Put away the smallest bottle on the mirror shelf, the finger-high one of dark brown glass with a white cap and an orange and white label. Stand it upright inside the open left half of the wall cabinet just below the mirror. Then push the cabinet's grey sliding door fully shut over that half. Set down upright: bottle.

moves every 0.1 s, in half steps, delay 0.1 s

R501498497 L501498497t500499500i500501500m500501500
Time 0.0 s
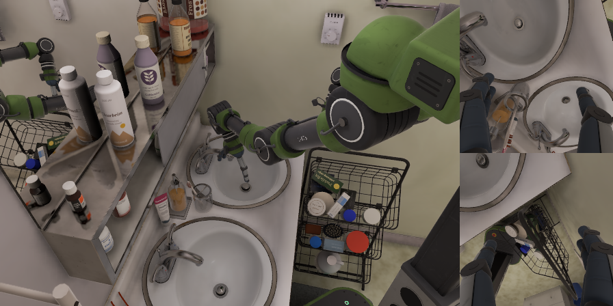C544 R598753548500600500562500579126t500425646i512574647m488574647e639677483 L500753496500600503564502423126t500575645i512426647m488426647e529669437

L498498501503498501500t500491500i500509500m500509500
R501500497 L495494504506496504500t500488500i500512500m500512500
R501500497 L490490507513490505500t500489500i500511500m500511500
L484484509519486509500t500489500i500511500m500511500
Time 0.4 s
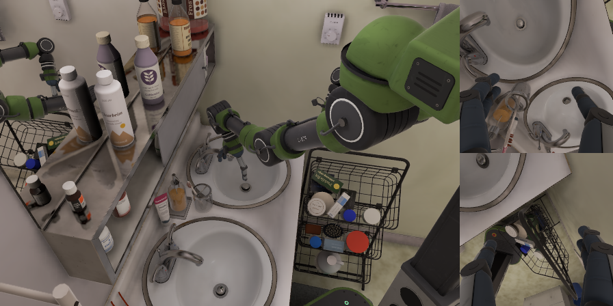C544 R597753548500600500562500579126t500425646i512574647m488574647e639677483 L499752497499600506566505425109t500564646i512438647m488438647e530670435

L480478509526480510500t500489500i500511500m500511500
L476470504532474513500t500489500i500511500m500511500
L473464494533472512500t500489500i500511500m500511500
L473460483534470509500t500489500i500511500m500511500
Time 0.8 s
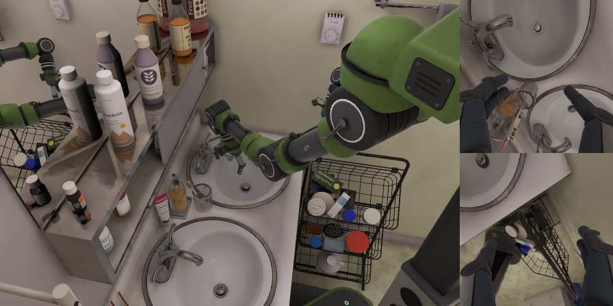C544 R597753548500600500562500579126t500425646i512574647m488574647e639677483 L495748498491598519573519435087t500553646i512449647m488449647e532676428

L471454473534468509500t500489500i500511500m500511500
L470450461534466507500t500499500i500501500m500501500
L469446448533466505500t500492499i500506499m500506499
L467444438532464504500t500496500i500504500m500504500
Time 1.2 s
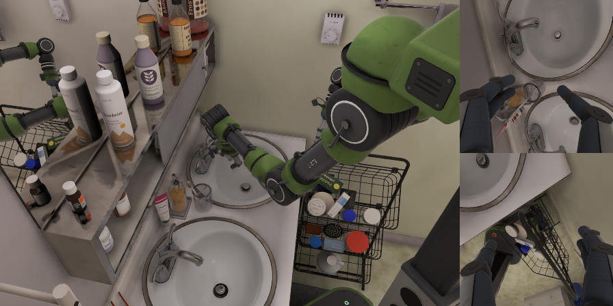C544 R597753548500600500562500579126t500425646i512574647m488574647e639676483 L490740494481591536582535455069t500543646i512458647m488458647e537684414

L465440428529464503500i500505500m500505500
L464436422529462503500t500491499i500507500m500507500
L463430414529462501500t500482496i500513498m500513498
L463426409529462501500t500501500i500499500m500499500
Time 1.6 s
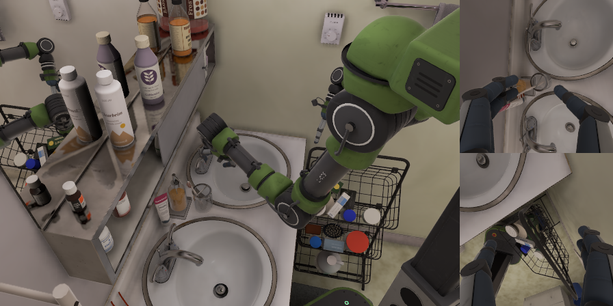C544 R597753548500600500562500579126t500425646i512574647m488574647e639676483 L483730482471584546589542481053t500535645i512465647m488465647e543690401

L461422404526460500500i500496500m500496500
L462420401526460500500
L463418398526460500500
L464416398524462500500
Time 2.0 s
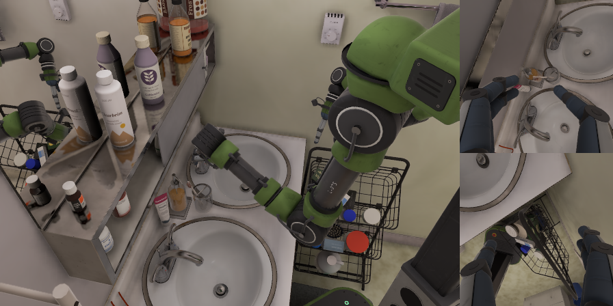C544 R597753548500600500562500579126t500425646i512574647m488574647e639676484 L476716466460576551590542509056t500537646i512464646m488464646e549692390

L467414399524462500500
L468414401522462501500
L470414400523462503500
L470412400523462503500
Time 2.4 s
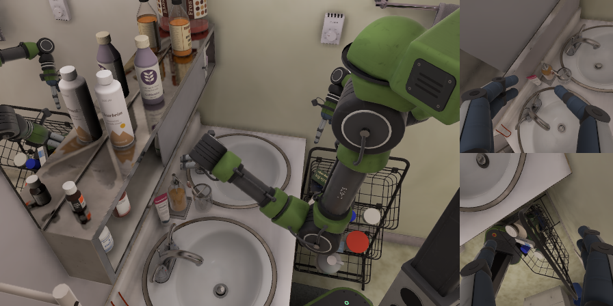C544 R597753548500600500562500579126t500425646i512574647m488574647e639676484 L470701449448568551585539535058t500538646i512463646m488463646e555693384

L472412399521462504500
L472412399521462504500
L472412399521462504500
L469412398521464504500
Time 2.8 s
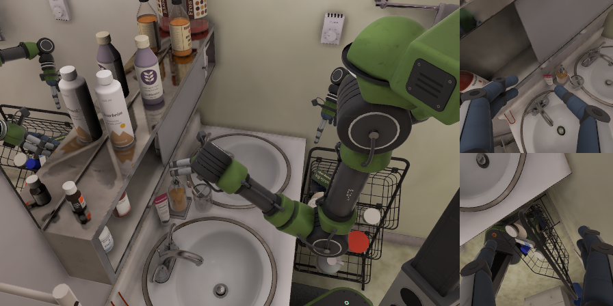C544 R597753548500600500562500579126t500425646i512574647m488574647e639676484 L464686432436561547574534558058t500538646i512463646m488463646e558693382

L468414396519464505500
L466418397519462505500
L462420397520462506500
L457422396522462506500
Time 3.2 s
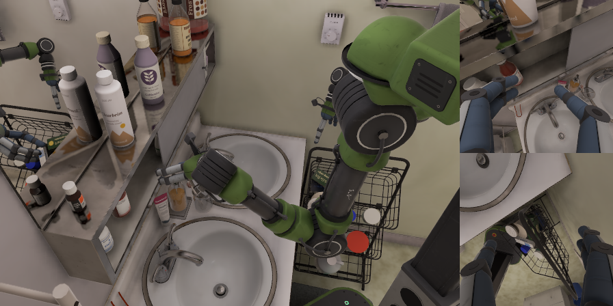C544 R597753548500600500562500579126t500425646i512574647m488574647e639676484 L457669412424553537557527578058t500538646i512463646m488463646e553693381

L451426397521462504500
L445428397521462504500
L437434399522464501500
L430438399522464501500
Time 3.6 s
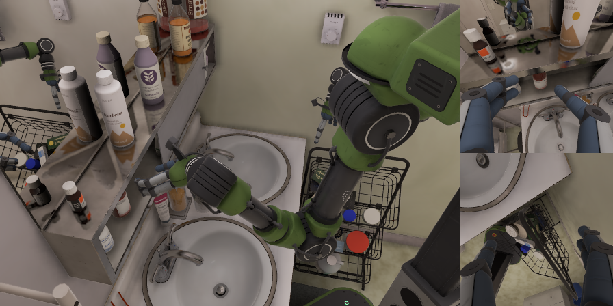C544 R597753548500600500562500579126t500425646i512574647m488574647e639676484 L448657394416548526538516591058t500538646i512463646m488463646e544692377

L429446406523468499500
L431454416522470499500
L440464432517476499500
L454474448513482501500
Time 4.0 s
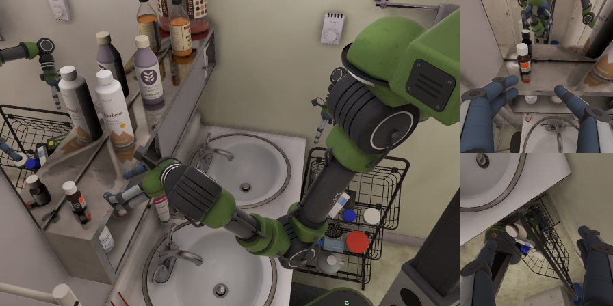C544 R597753548500600500562500579126t500425646i512574647m488574647e639676484 L437649381413546518523505597058t500538646i512463646m488463646e535689372

L471482469509488500500
L487490484
hold
hold
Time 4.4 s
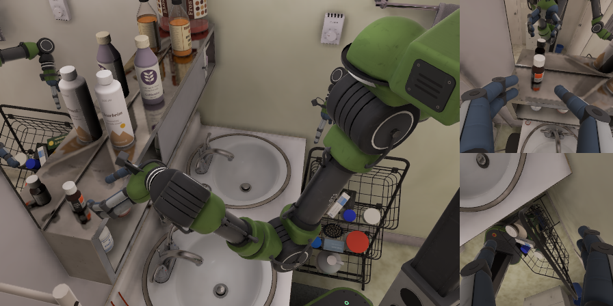C544 R597753548500600500562500579126t500425646i512574647m488574647e639676484 L431647376412545514516500599058t500538646i512463646m488463646e529687369

hold
L504500498
hold
L506500498
L507498497
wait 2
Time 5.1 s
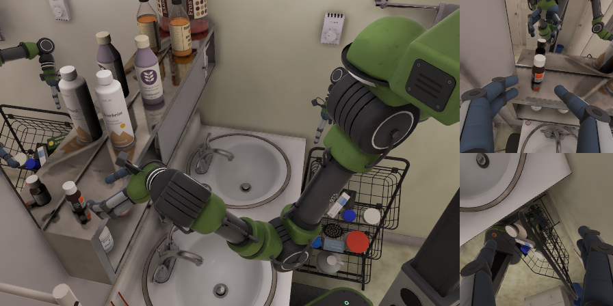C544 R597753548500600500562500579126t500425646i512574647m488574647e639676484 L431647376412545514516500599058t500538646i512463646m488463646e530687369

hold
L502500499
L490506502
L476514506
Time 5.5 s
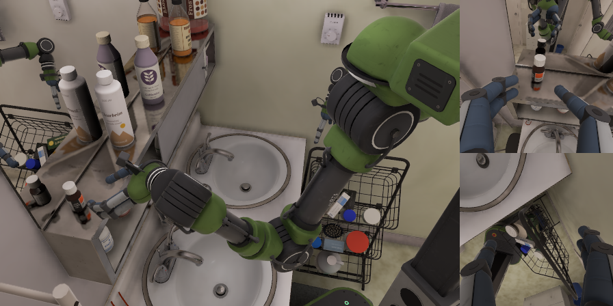C544 R597753548500600500562500579126t500425646i512574647m488574647e639676484 L431647376412545514516500599058t500538646i512463646m488463646e530687369

L455524511500502500500
L439532515
L435536515
L438534514
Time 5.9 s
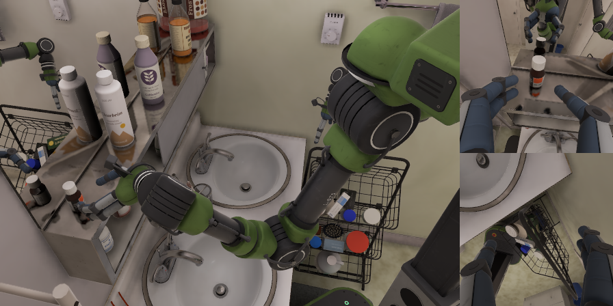C544 R597753548500600500562500579126t500425646i512574647m488574647e639676484 L423651378412545515517500599058t500538646i512463646m488463646e528687370

L448528510
L459520507
L477510503
hold
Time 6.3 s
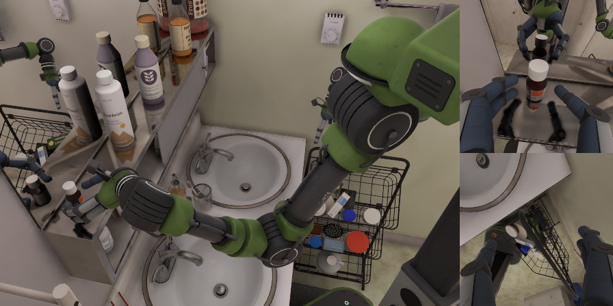C544 R597753548500600500562500579126t500425646i512574647m488574647e639676484 L414656380412545515517500599058t500538646i512463646m488463646e524685371

hold
L504500498t500496500i500504500m500504500
Lt500495500i500505500m500505500
Lt500495500
Lt500495500i500505500m500505500
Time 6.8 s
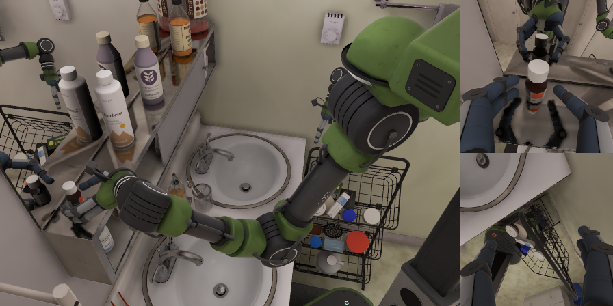C544 R597753548500600500562500579126t500425646i512574647m488574647e639676484 L413656380412545515517500599053t500535646i512466646m488466646e524685371

Lt500495500i500505500m500505500
Lt500495500
Lt500495500i500504500m500504500
Lt500495500i500504500m500504500
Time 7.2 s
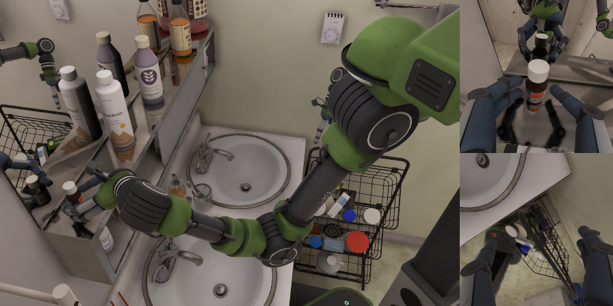C544 R597753548500600500562500579126t500425646i512574647m488574647e639676484 L413657380412545515517500599042t500530646i512471646m488471646e524685371

Lt500495500i500504500m500504500
Lt500495500i500504500m500504500
Lt500495500i500504500m500504500
Lt500495500i500504500m500504500
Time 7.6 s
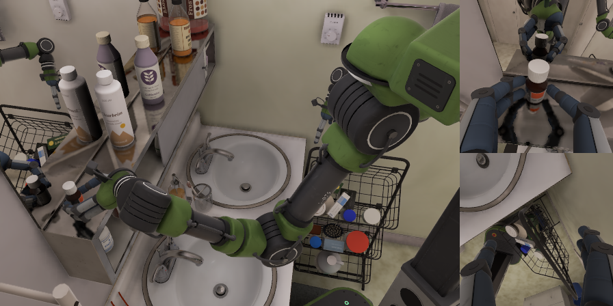C544 R597753548500600500562500579126t500425646i512574647m488574647e639676484 L413657380412545515517500599031t500524646i512475646m488475646e524685371

Lt500500499i500499500m500501500
Lt500496498i500503499m500502499
Lt500492497i500506498m500505498
Lt500489497i500508498m500507498
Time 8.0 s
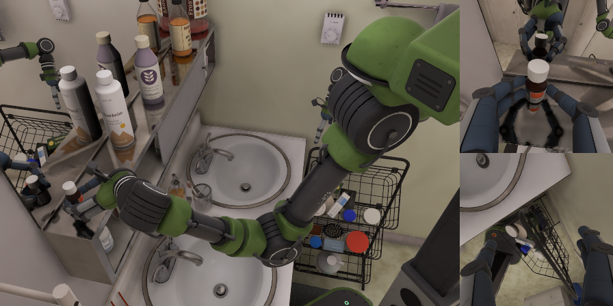C544 R597753548500600500562500579126t500425646i512574647m488574647e639676484 L413657380412545515517500599029t500522645i512476646m488477646e524685371

L502496499
L504488498
L506480498t500492497i500508498m500507498
L514474496
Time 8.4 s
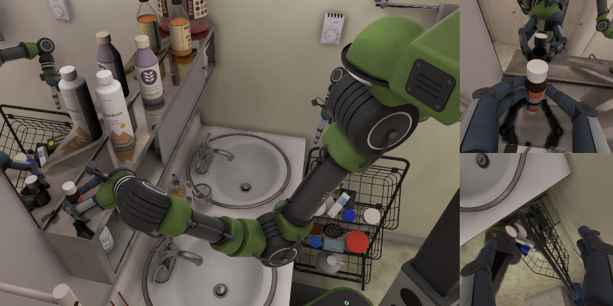C544 R597753548500600500562500579126t500425646i512574647m488574647e639676484 L413656380412545515517500599027t500520645i512476646m488477646e523685371

L524472494
L529476492
L529482492
L520490496
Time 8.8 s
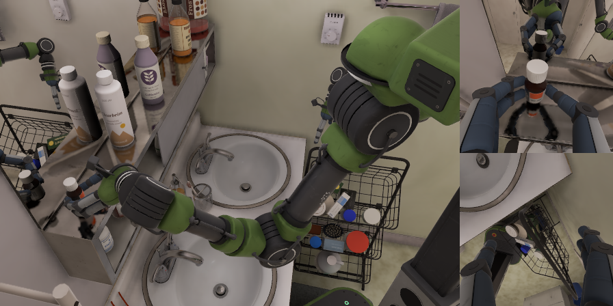C544 R597753548500600500562500579126t500425646i512574647m488574647e639676484 L416652379412545515517500599027t500521645i512476646m488477646e523685371

hold
hold
L504498498
hold
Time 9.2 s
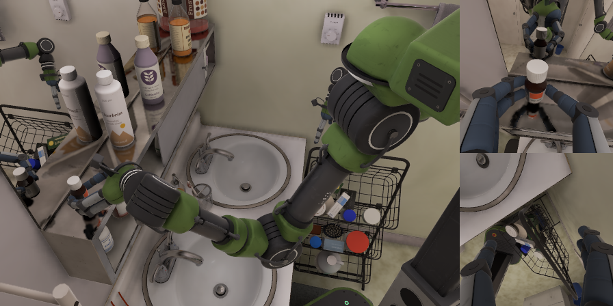C544 R597753548500600500562500579126t500425646i512574647m488574647e639676484 L418651379412545515517500599027t500521645i512476646m488477646e524685370

hold
hold
hold
L504496498
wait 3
R491492500503504503500 L517498499
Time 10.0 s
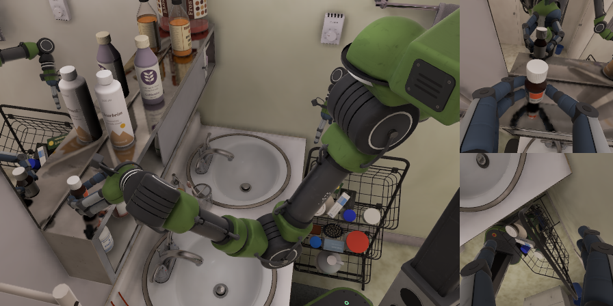C544 R597753548500600500562500579126t500425646i512574647m488574647e639676484 L418651379412545515517500599027t500521645i512476646m488477646e524685370

R477482501505506507500 L533498501
R457466501508512509500 L555498502
R441454504510518513500 L575496502
R422440506511524519500 L596500506
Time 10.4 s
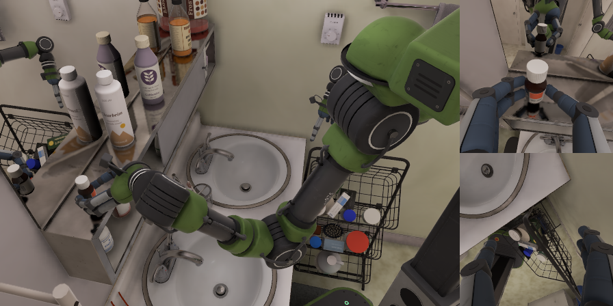C544 R592749548497600503566500576126t500425646i512574647m488574647e638677482 L423651379412545515517500599027t500521645i512476646m488477646e527686371

R411428510510528524500 L609506516
R405420513507530527500 L608524534500502500500
R404416515504530529500 L596542550500504500500
R407414521502528530500 L574562566500506500500
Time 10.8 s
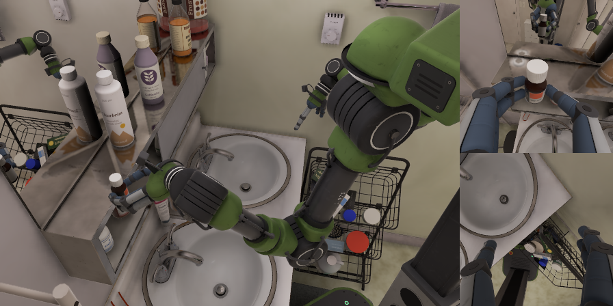C544 R576737550485598510577505564126t500425646i512574647m488574647e637679479 L441653383412545515517500599027t500521645i512476646m488477646e540691374

R407412523500528530500 L553574577502508499500
R410412524498528531500 L536582583500508500500
R411410526498528531500 L528586584500508500500t500493499i500509498m500508498
R413408527496526530500 L526588585500508500500
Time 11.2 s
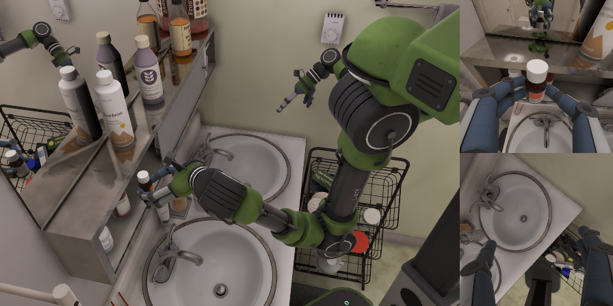C544 R560722555470594514584520550126t500425646i512574647m488574647e633677480 L449666396413545519521500598027t500521645i512476646m488477646e559693381

R415406526496526530500 L526588585500508500500
R415404526496524530500 L526586585500508500500
R416404528496524530500 L523586584500508500500t500491497i500507498m500506498
R417402529495524528500 L516584582502508499500
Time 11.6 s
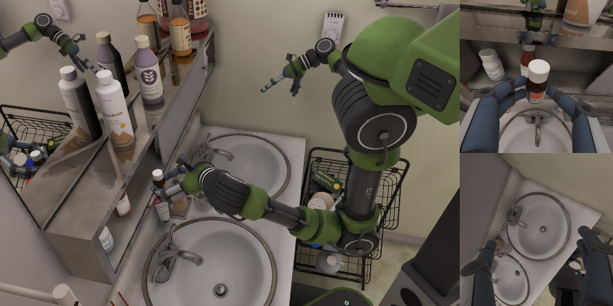C544 R543704560455587517586538535126t500425646i512574647m488574647e628673484 L454682413414545523526500597027t500522646i512477646m488478646e576692381

R418404527495524528500 L506580580502508499500
R418404527495526528500 L483568573500508500500
R418404527496526530500 L464556563
R418402527496526530500 L445538550
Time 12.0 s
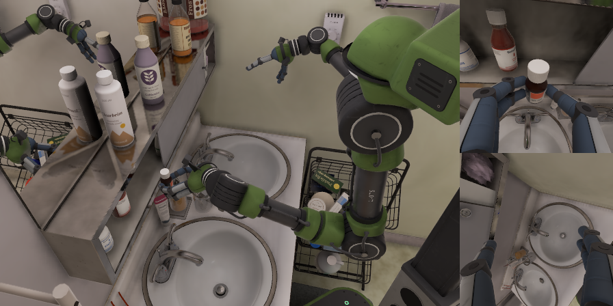C544 R530689565445581521583551522126t500425646i512574647m488574647e623669486 L453694425415545526529500596027t500521645i512477646m488478646e578692378

R420402526496524530500 L436526539
R419400524496524530500 L434514529
R423404524495524528500 L433510522
R429410522497524528500 L434506520
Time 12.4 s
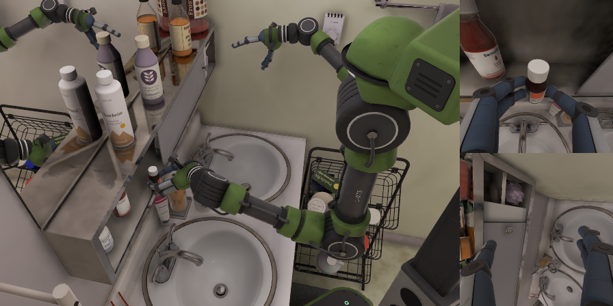C544 R515672570436571528575565508126t500425646i512574647m488574647e617663489 L442699432415545527530500595027t500521645i512477646m488478646e567693380

R439420520497522523500 L438506518
R452438514497516519500 L452510514
R467454510497512514500 L467516510
R483472505 L485514505
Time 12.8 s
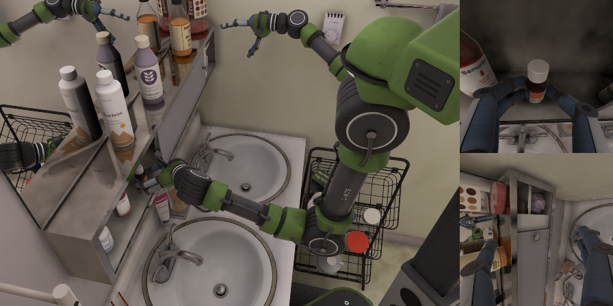C544 R504659574430563534567574498126t500425646i512574647m488574647e610657490 L431701435415545527530500595027t500521645i512477646m488478646e556693382

hold
hold
hold
hold
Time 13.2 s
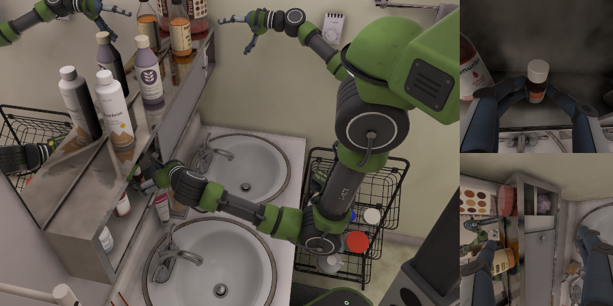C544 R502657574430562535565576497126t500425646i512574647m488574647e609655490 L430702436415545527530500595027t500521645i512477646m488478646e554693383

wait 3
R508498499
L503498501
hold
hold
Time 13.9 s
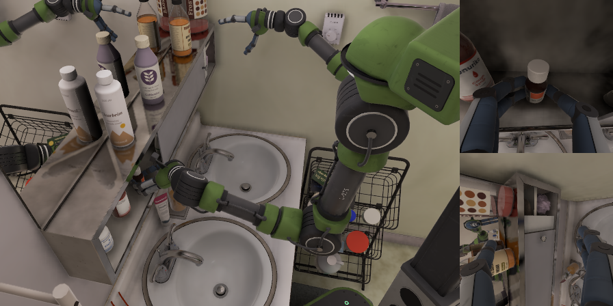C544 R503657574430562535565576497126t500425646i512574647m488574647e609655490 L430702436415545527530500595027t500521645i512477646m488478646e554693383

hold
Lt500494498i500506498m500505498
Lt500498500i500502500m500502500
Lt500501500i500499500m500499500
Lt500502500i500498500m500498500
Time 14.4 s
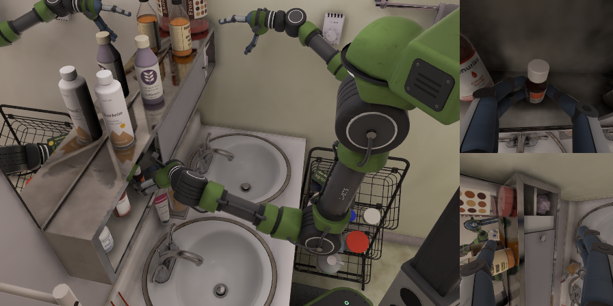C544 R503657574430562535565576497126t500425646i512574647m488574647e609655490 L430702436415545527530500595028t500522646i512476647m488477646e554693383

Lt500503500i500497500m500497500
Lt500504500i500496500m500496500
Lt500511500i500490500m500490500
Li500493500m500492500
Li500495500
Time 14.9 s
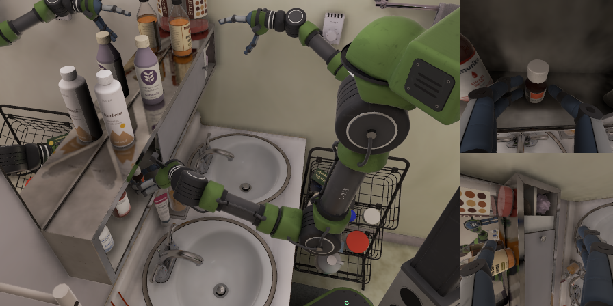C544 R503657574430562535565576497126t500425646i512574647m488574647e609655490 L430702436415545527530500595047t500532646i512468647m488468646e554693383

hold
L506498498
L517496493
L532494488
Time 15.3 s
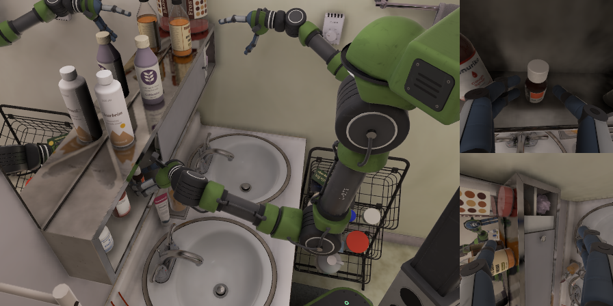C544 R503657574430562535565576497126t500425646i512574647m488574647e609655490 L430702436415545527530500595051t500535646i512467647m488467646e554693383

L556492482
L577490476
L598494469
L611496465
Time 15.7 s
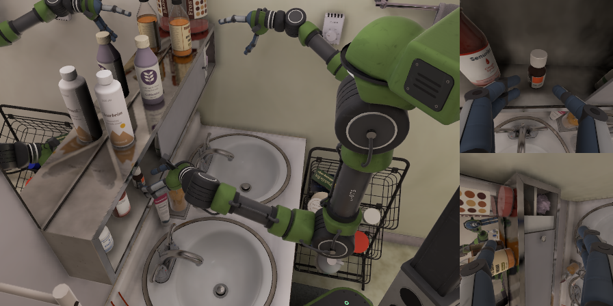C544 R503657574430562535565576497126t500425646i512574647m488574647e609655490 L439701433415545527530500595051t500535646i512467647m488467646e562693381

L613498464
L603498466
L582498473
L559498481
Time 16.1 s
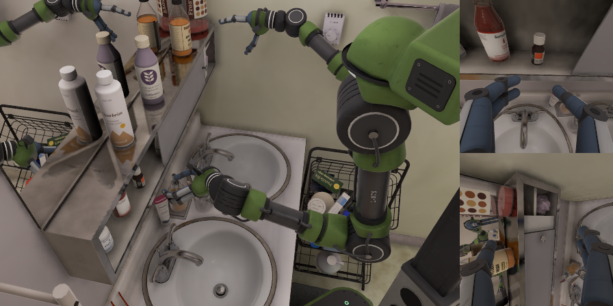C544 R503657574429562535565576497126t500425646i512574647m488574647e609655490 L459701426415545527530500595051t500535646i512467647m488467646e584690376

L535500489
hold
R501498497
hold
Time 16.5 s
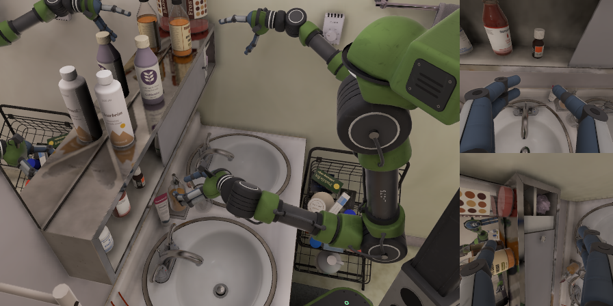C544 R503657574430562535565576497126t500425646i512574647m488574647e609655490 L463701425415545527530500595051t500535646i512467647m488467646e589689375

hold
hold
R504502498 L501502497
R502510499e500510500 L501510497e498512501
R502524499e500524500 L502524499e498526501
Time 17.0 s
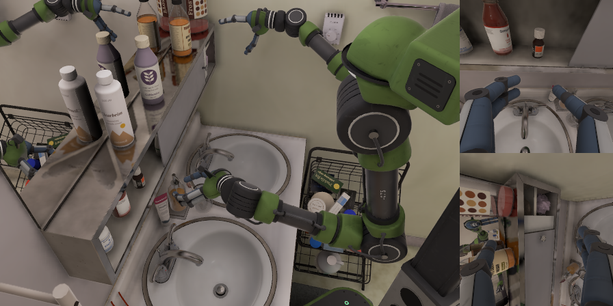C544 R503657574429562535565576497126t500425646i512574647m488574647e609655490 L463701425415545527530500595051t500535646i512467647m488467646e589689375

R501540497e500540500 L502540499e498542501
R501552497e500550500 L502552499e500550500
R502562499e502556499 L502562499e500554500
R504562498e502556499 L502562499e500554500
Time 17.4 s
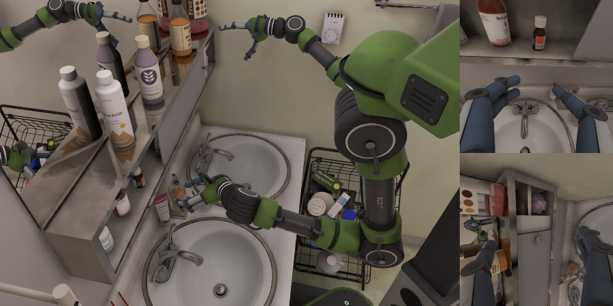C544 R503665574430562535565576497126t500425646i512574647m488574647e609661490 L463708425415545527530500595051t500535646i512467647m488467646e589695375

R504556498e500554500 L504558498e500554500
R504552498e500552500 L503554497e500554500
R501550497e500552500 L503552497e498554501
R501552497e500552500 L501552497e498554501
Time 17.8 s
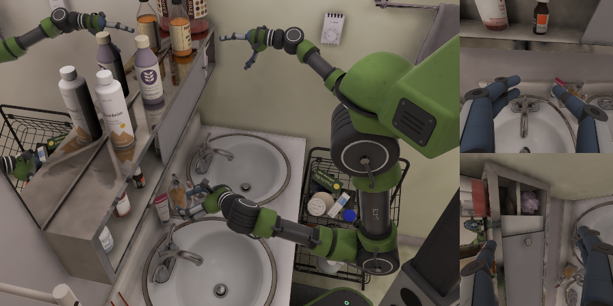C544 R503675574430562535565576497126t500425646i512574647m488574647e609671490 L463719425415545527530500595051t500535646i512467647m488467646e589704375

R501552497e500552500 L502552499e498554501
R502554499e500552500 L502554499e498554501
R504550498e500552500 L502552499e498554501
R504550498e500552500 L502550499e498554501
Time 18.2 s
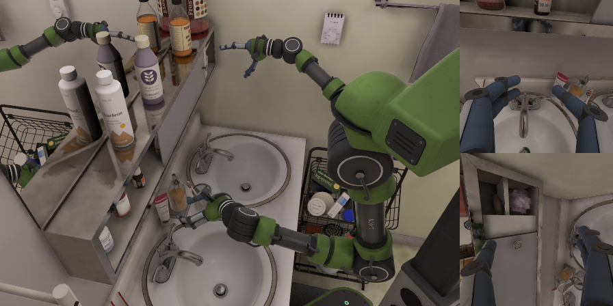C544 R503684574430562535565576497126t500425646i512574647m488574647e609680490 L463728425415545527530500595051t500535646i512467647m488467646e589713375

R504548498e500552500 L502550499e498554501
R502552499e500552500 L502552499e498554501
R502546499e498552501 L501548497e498554501
R501536497e499548503 L501538497e496552502
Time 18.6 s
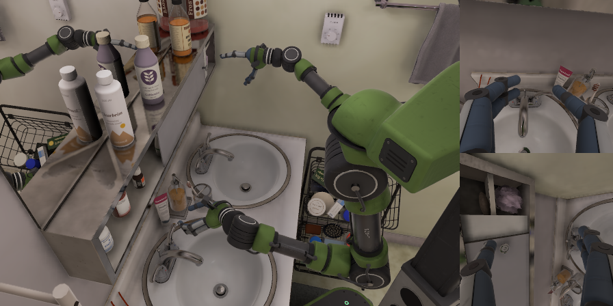C544 R503693574430562535565576497126t500425646i512574647m488574647e609689490 L463737425415545527530500595051t500535646i512467647m488467646e589722375

R501522497e498532501 L501522497e496536502
hold
hold
hold
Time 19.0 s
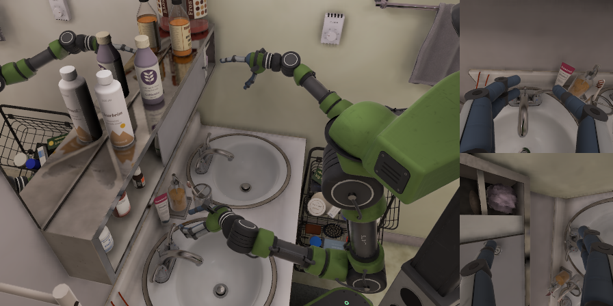C544 R503697574429562535565576497126t500425646i512574647m488574647e609695490 L463741425415545527530500595051t500535646i512467647m488467646e589729375

R490504502
R474510505
R456514510
R444520511 L502500499
R437520510
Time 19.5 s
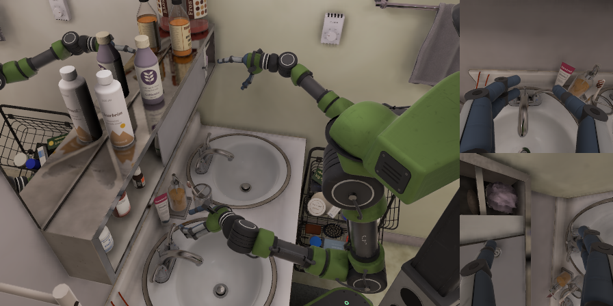C544 R499698575429562535565576497126t500425646i512574647m488574647e606692491 L463741425415545527530500595051t500535646i512467647m488467646e589729375

R438520503
R453514488
R473506473
R484502459500498500500
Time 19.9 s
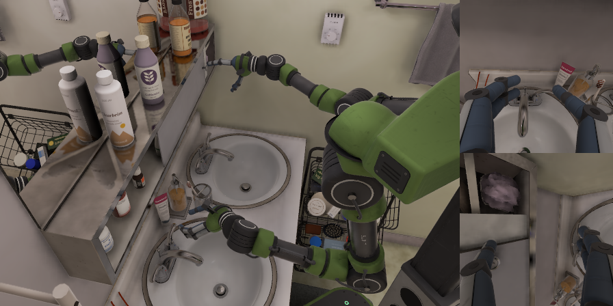C544 R488702576430562535565576497126t500425646i512574647m488574647e599681493 L463741425415545527530500595051t500535646i512467647m488467646e589729375

R490498448500496500500
R485500430500490500500
R482500412500488500500
R478500398500486500500
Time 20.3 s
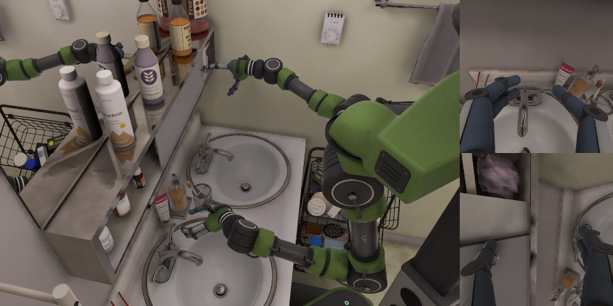C544 R486702569429562533565576498126t500426646i512574647m488574647e599686490 L463741425415545527530500595051t500535646i512467647m488467646e589729375

R476500390502484499500
R477500386502484499500
R476500384502484499500t500498499
R476500384500482500500 L502500499
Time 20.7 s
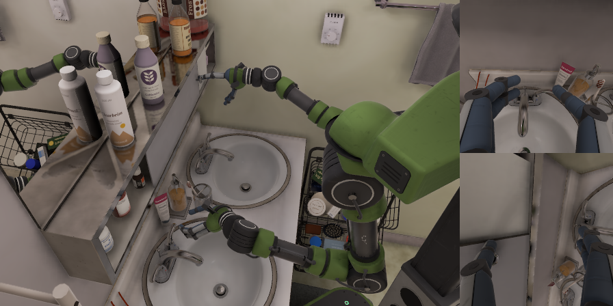C544 R481702551426562528565576503126t500426646i512574647m488574647e600695482 L463741425415545527530500595051t500535646i512467647m488467646e589729375

R474500385500482500500
R475498387500482500500
R475500387500484500500
R474498385500484500500
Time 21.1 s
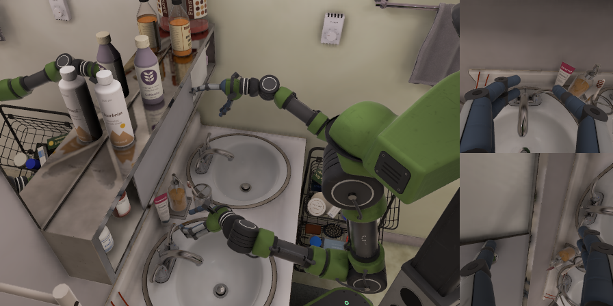C544 R477702532424561520564576509126t500425645i512574647m488574647e600701474 L463741425415545527530500595051t500535646i512467647m488467646e589729375

R473500387502484499500
R472498386502482499500
R473500387502482499500
R473500387500482500500
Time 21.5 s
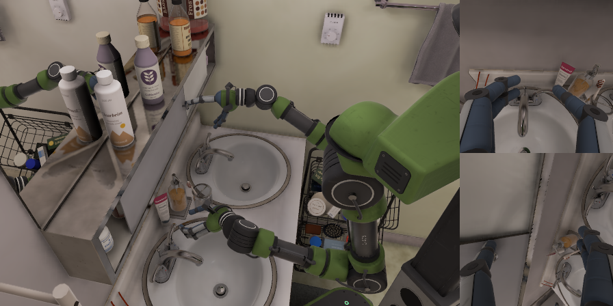C544 R472702512422561514563576515126t500425645i512574647m488574647e599705467 L463741425415545527530500595051t500535646i512467647m488467646e589729375

R475500391500484500500
R478500403500486500500
R481500417500488500500
R486498436t500499500
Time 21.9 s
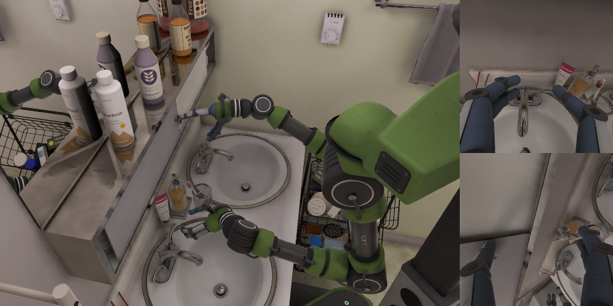C544 R467702492421561506561577521126t500425645i512574647m488574647e598707459 L463741425415545527530500595051t500535646i512467647m488467646e589729375

R489498450
R491498460502496499500
R493500464
R494500466
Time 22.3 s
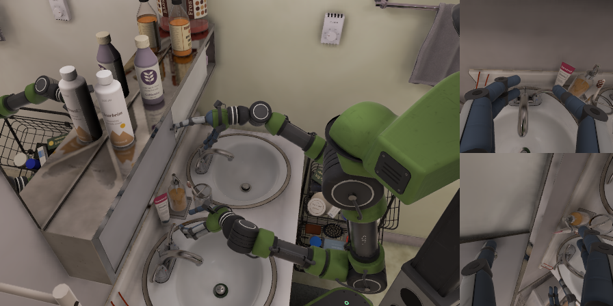C544 R465702484421561504560577523126t500425646i512574647m488574647e597707457 L463741425415545527530500595051t500535646i512467647m488467646e589729375

R493500459501498497500
R494500461
R492502462t500495498
Rt500494497
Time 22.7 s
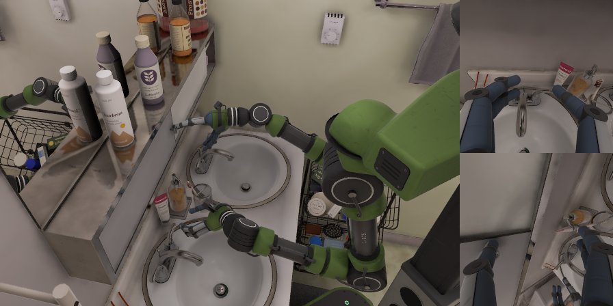C544 R465702483420560504560578519126t500428647i512574647m488574647e597707455 L463741426415545527530501595051t500535646i512467647m488467646e589729376

Rt500493497
Rt500492496
Rt500491496
R494502472t500490496
R498502481t500490495
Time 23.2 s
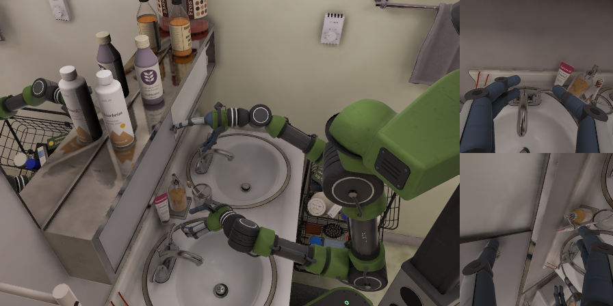C544 R465702483420560504560578518126t500429647i512574647m488574647e597708455 L464741426415545526530501595051t500535646i512467647m488467646e589729376

R506500498t500490495
R517496519t500490495 L498500496
R539490525
R569482518t500492496 L501500497
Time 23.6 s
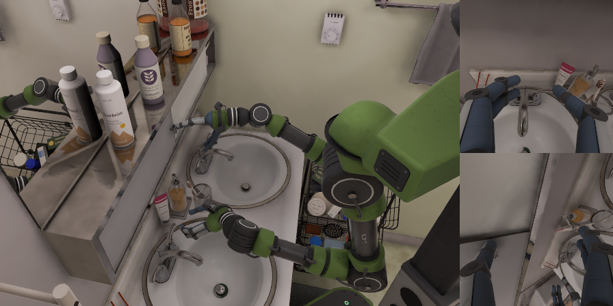C544 R466703484421561503561577520126t500424645i512574647m488574647e598708456 L463741425415545526530500595051t500535646i512467647m488467646e589729375

R596484511t500497498 L503500503
R608482504t500504502 L505498507
R603484497t500507504
R592484491
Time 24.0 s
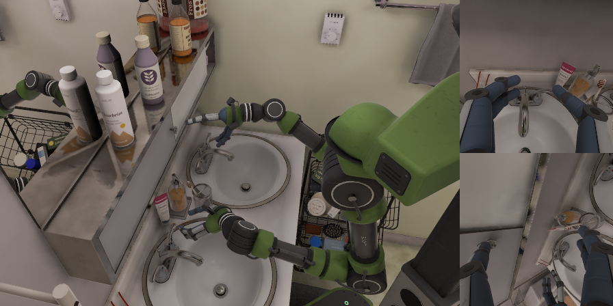C544 R479700486421562504561576523126t500418642i512574647m488574647e606714456 L463741425415545527530500595051t500535646i512467647m488467646e588729375

R576486489t500504502
R557490491
R538494492
hold
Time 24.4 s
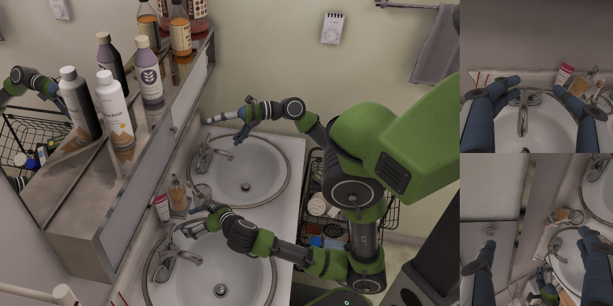C544 R493697484421562504561576523126t500425646i512574647m488574647e614720454 L463741425415545527530500595051t500535646i512467647m488467646e588729375

hold
hold
hold
R502498499
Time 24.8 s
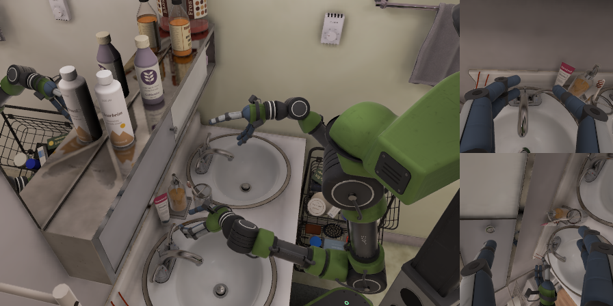C544 R495697484421562504561576524126t500425646i512574647m488574647e616721454 L463741425415545527530500595051t500535646i512467647m488467646e588729375

hold
R502498499
hold
hold
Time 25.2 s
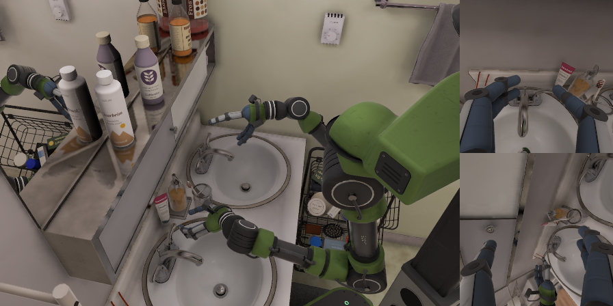C544 R495697484421562503561576524126t500425646i512574647m488574647e616721454 L463741425415545527530500595051t500535646i512467647m488467646e589729375

hold
hold
hold
hold
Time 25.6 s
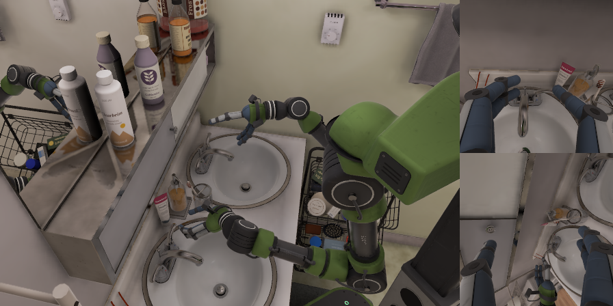C544 R495697484421562503561576524126t500425646i512574647m488574647e616721454 L463741425415545527530500595051t500535646i512467647m488467646e589729375

done
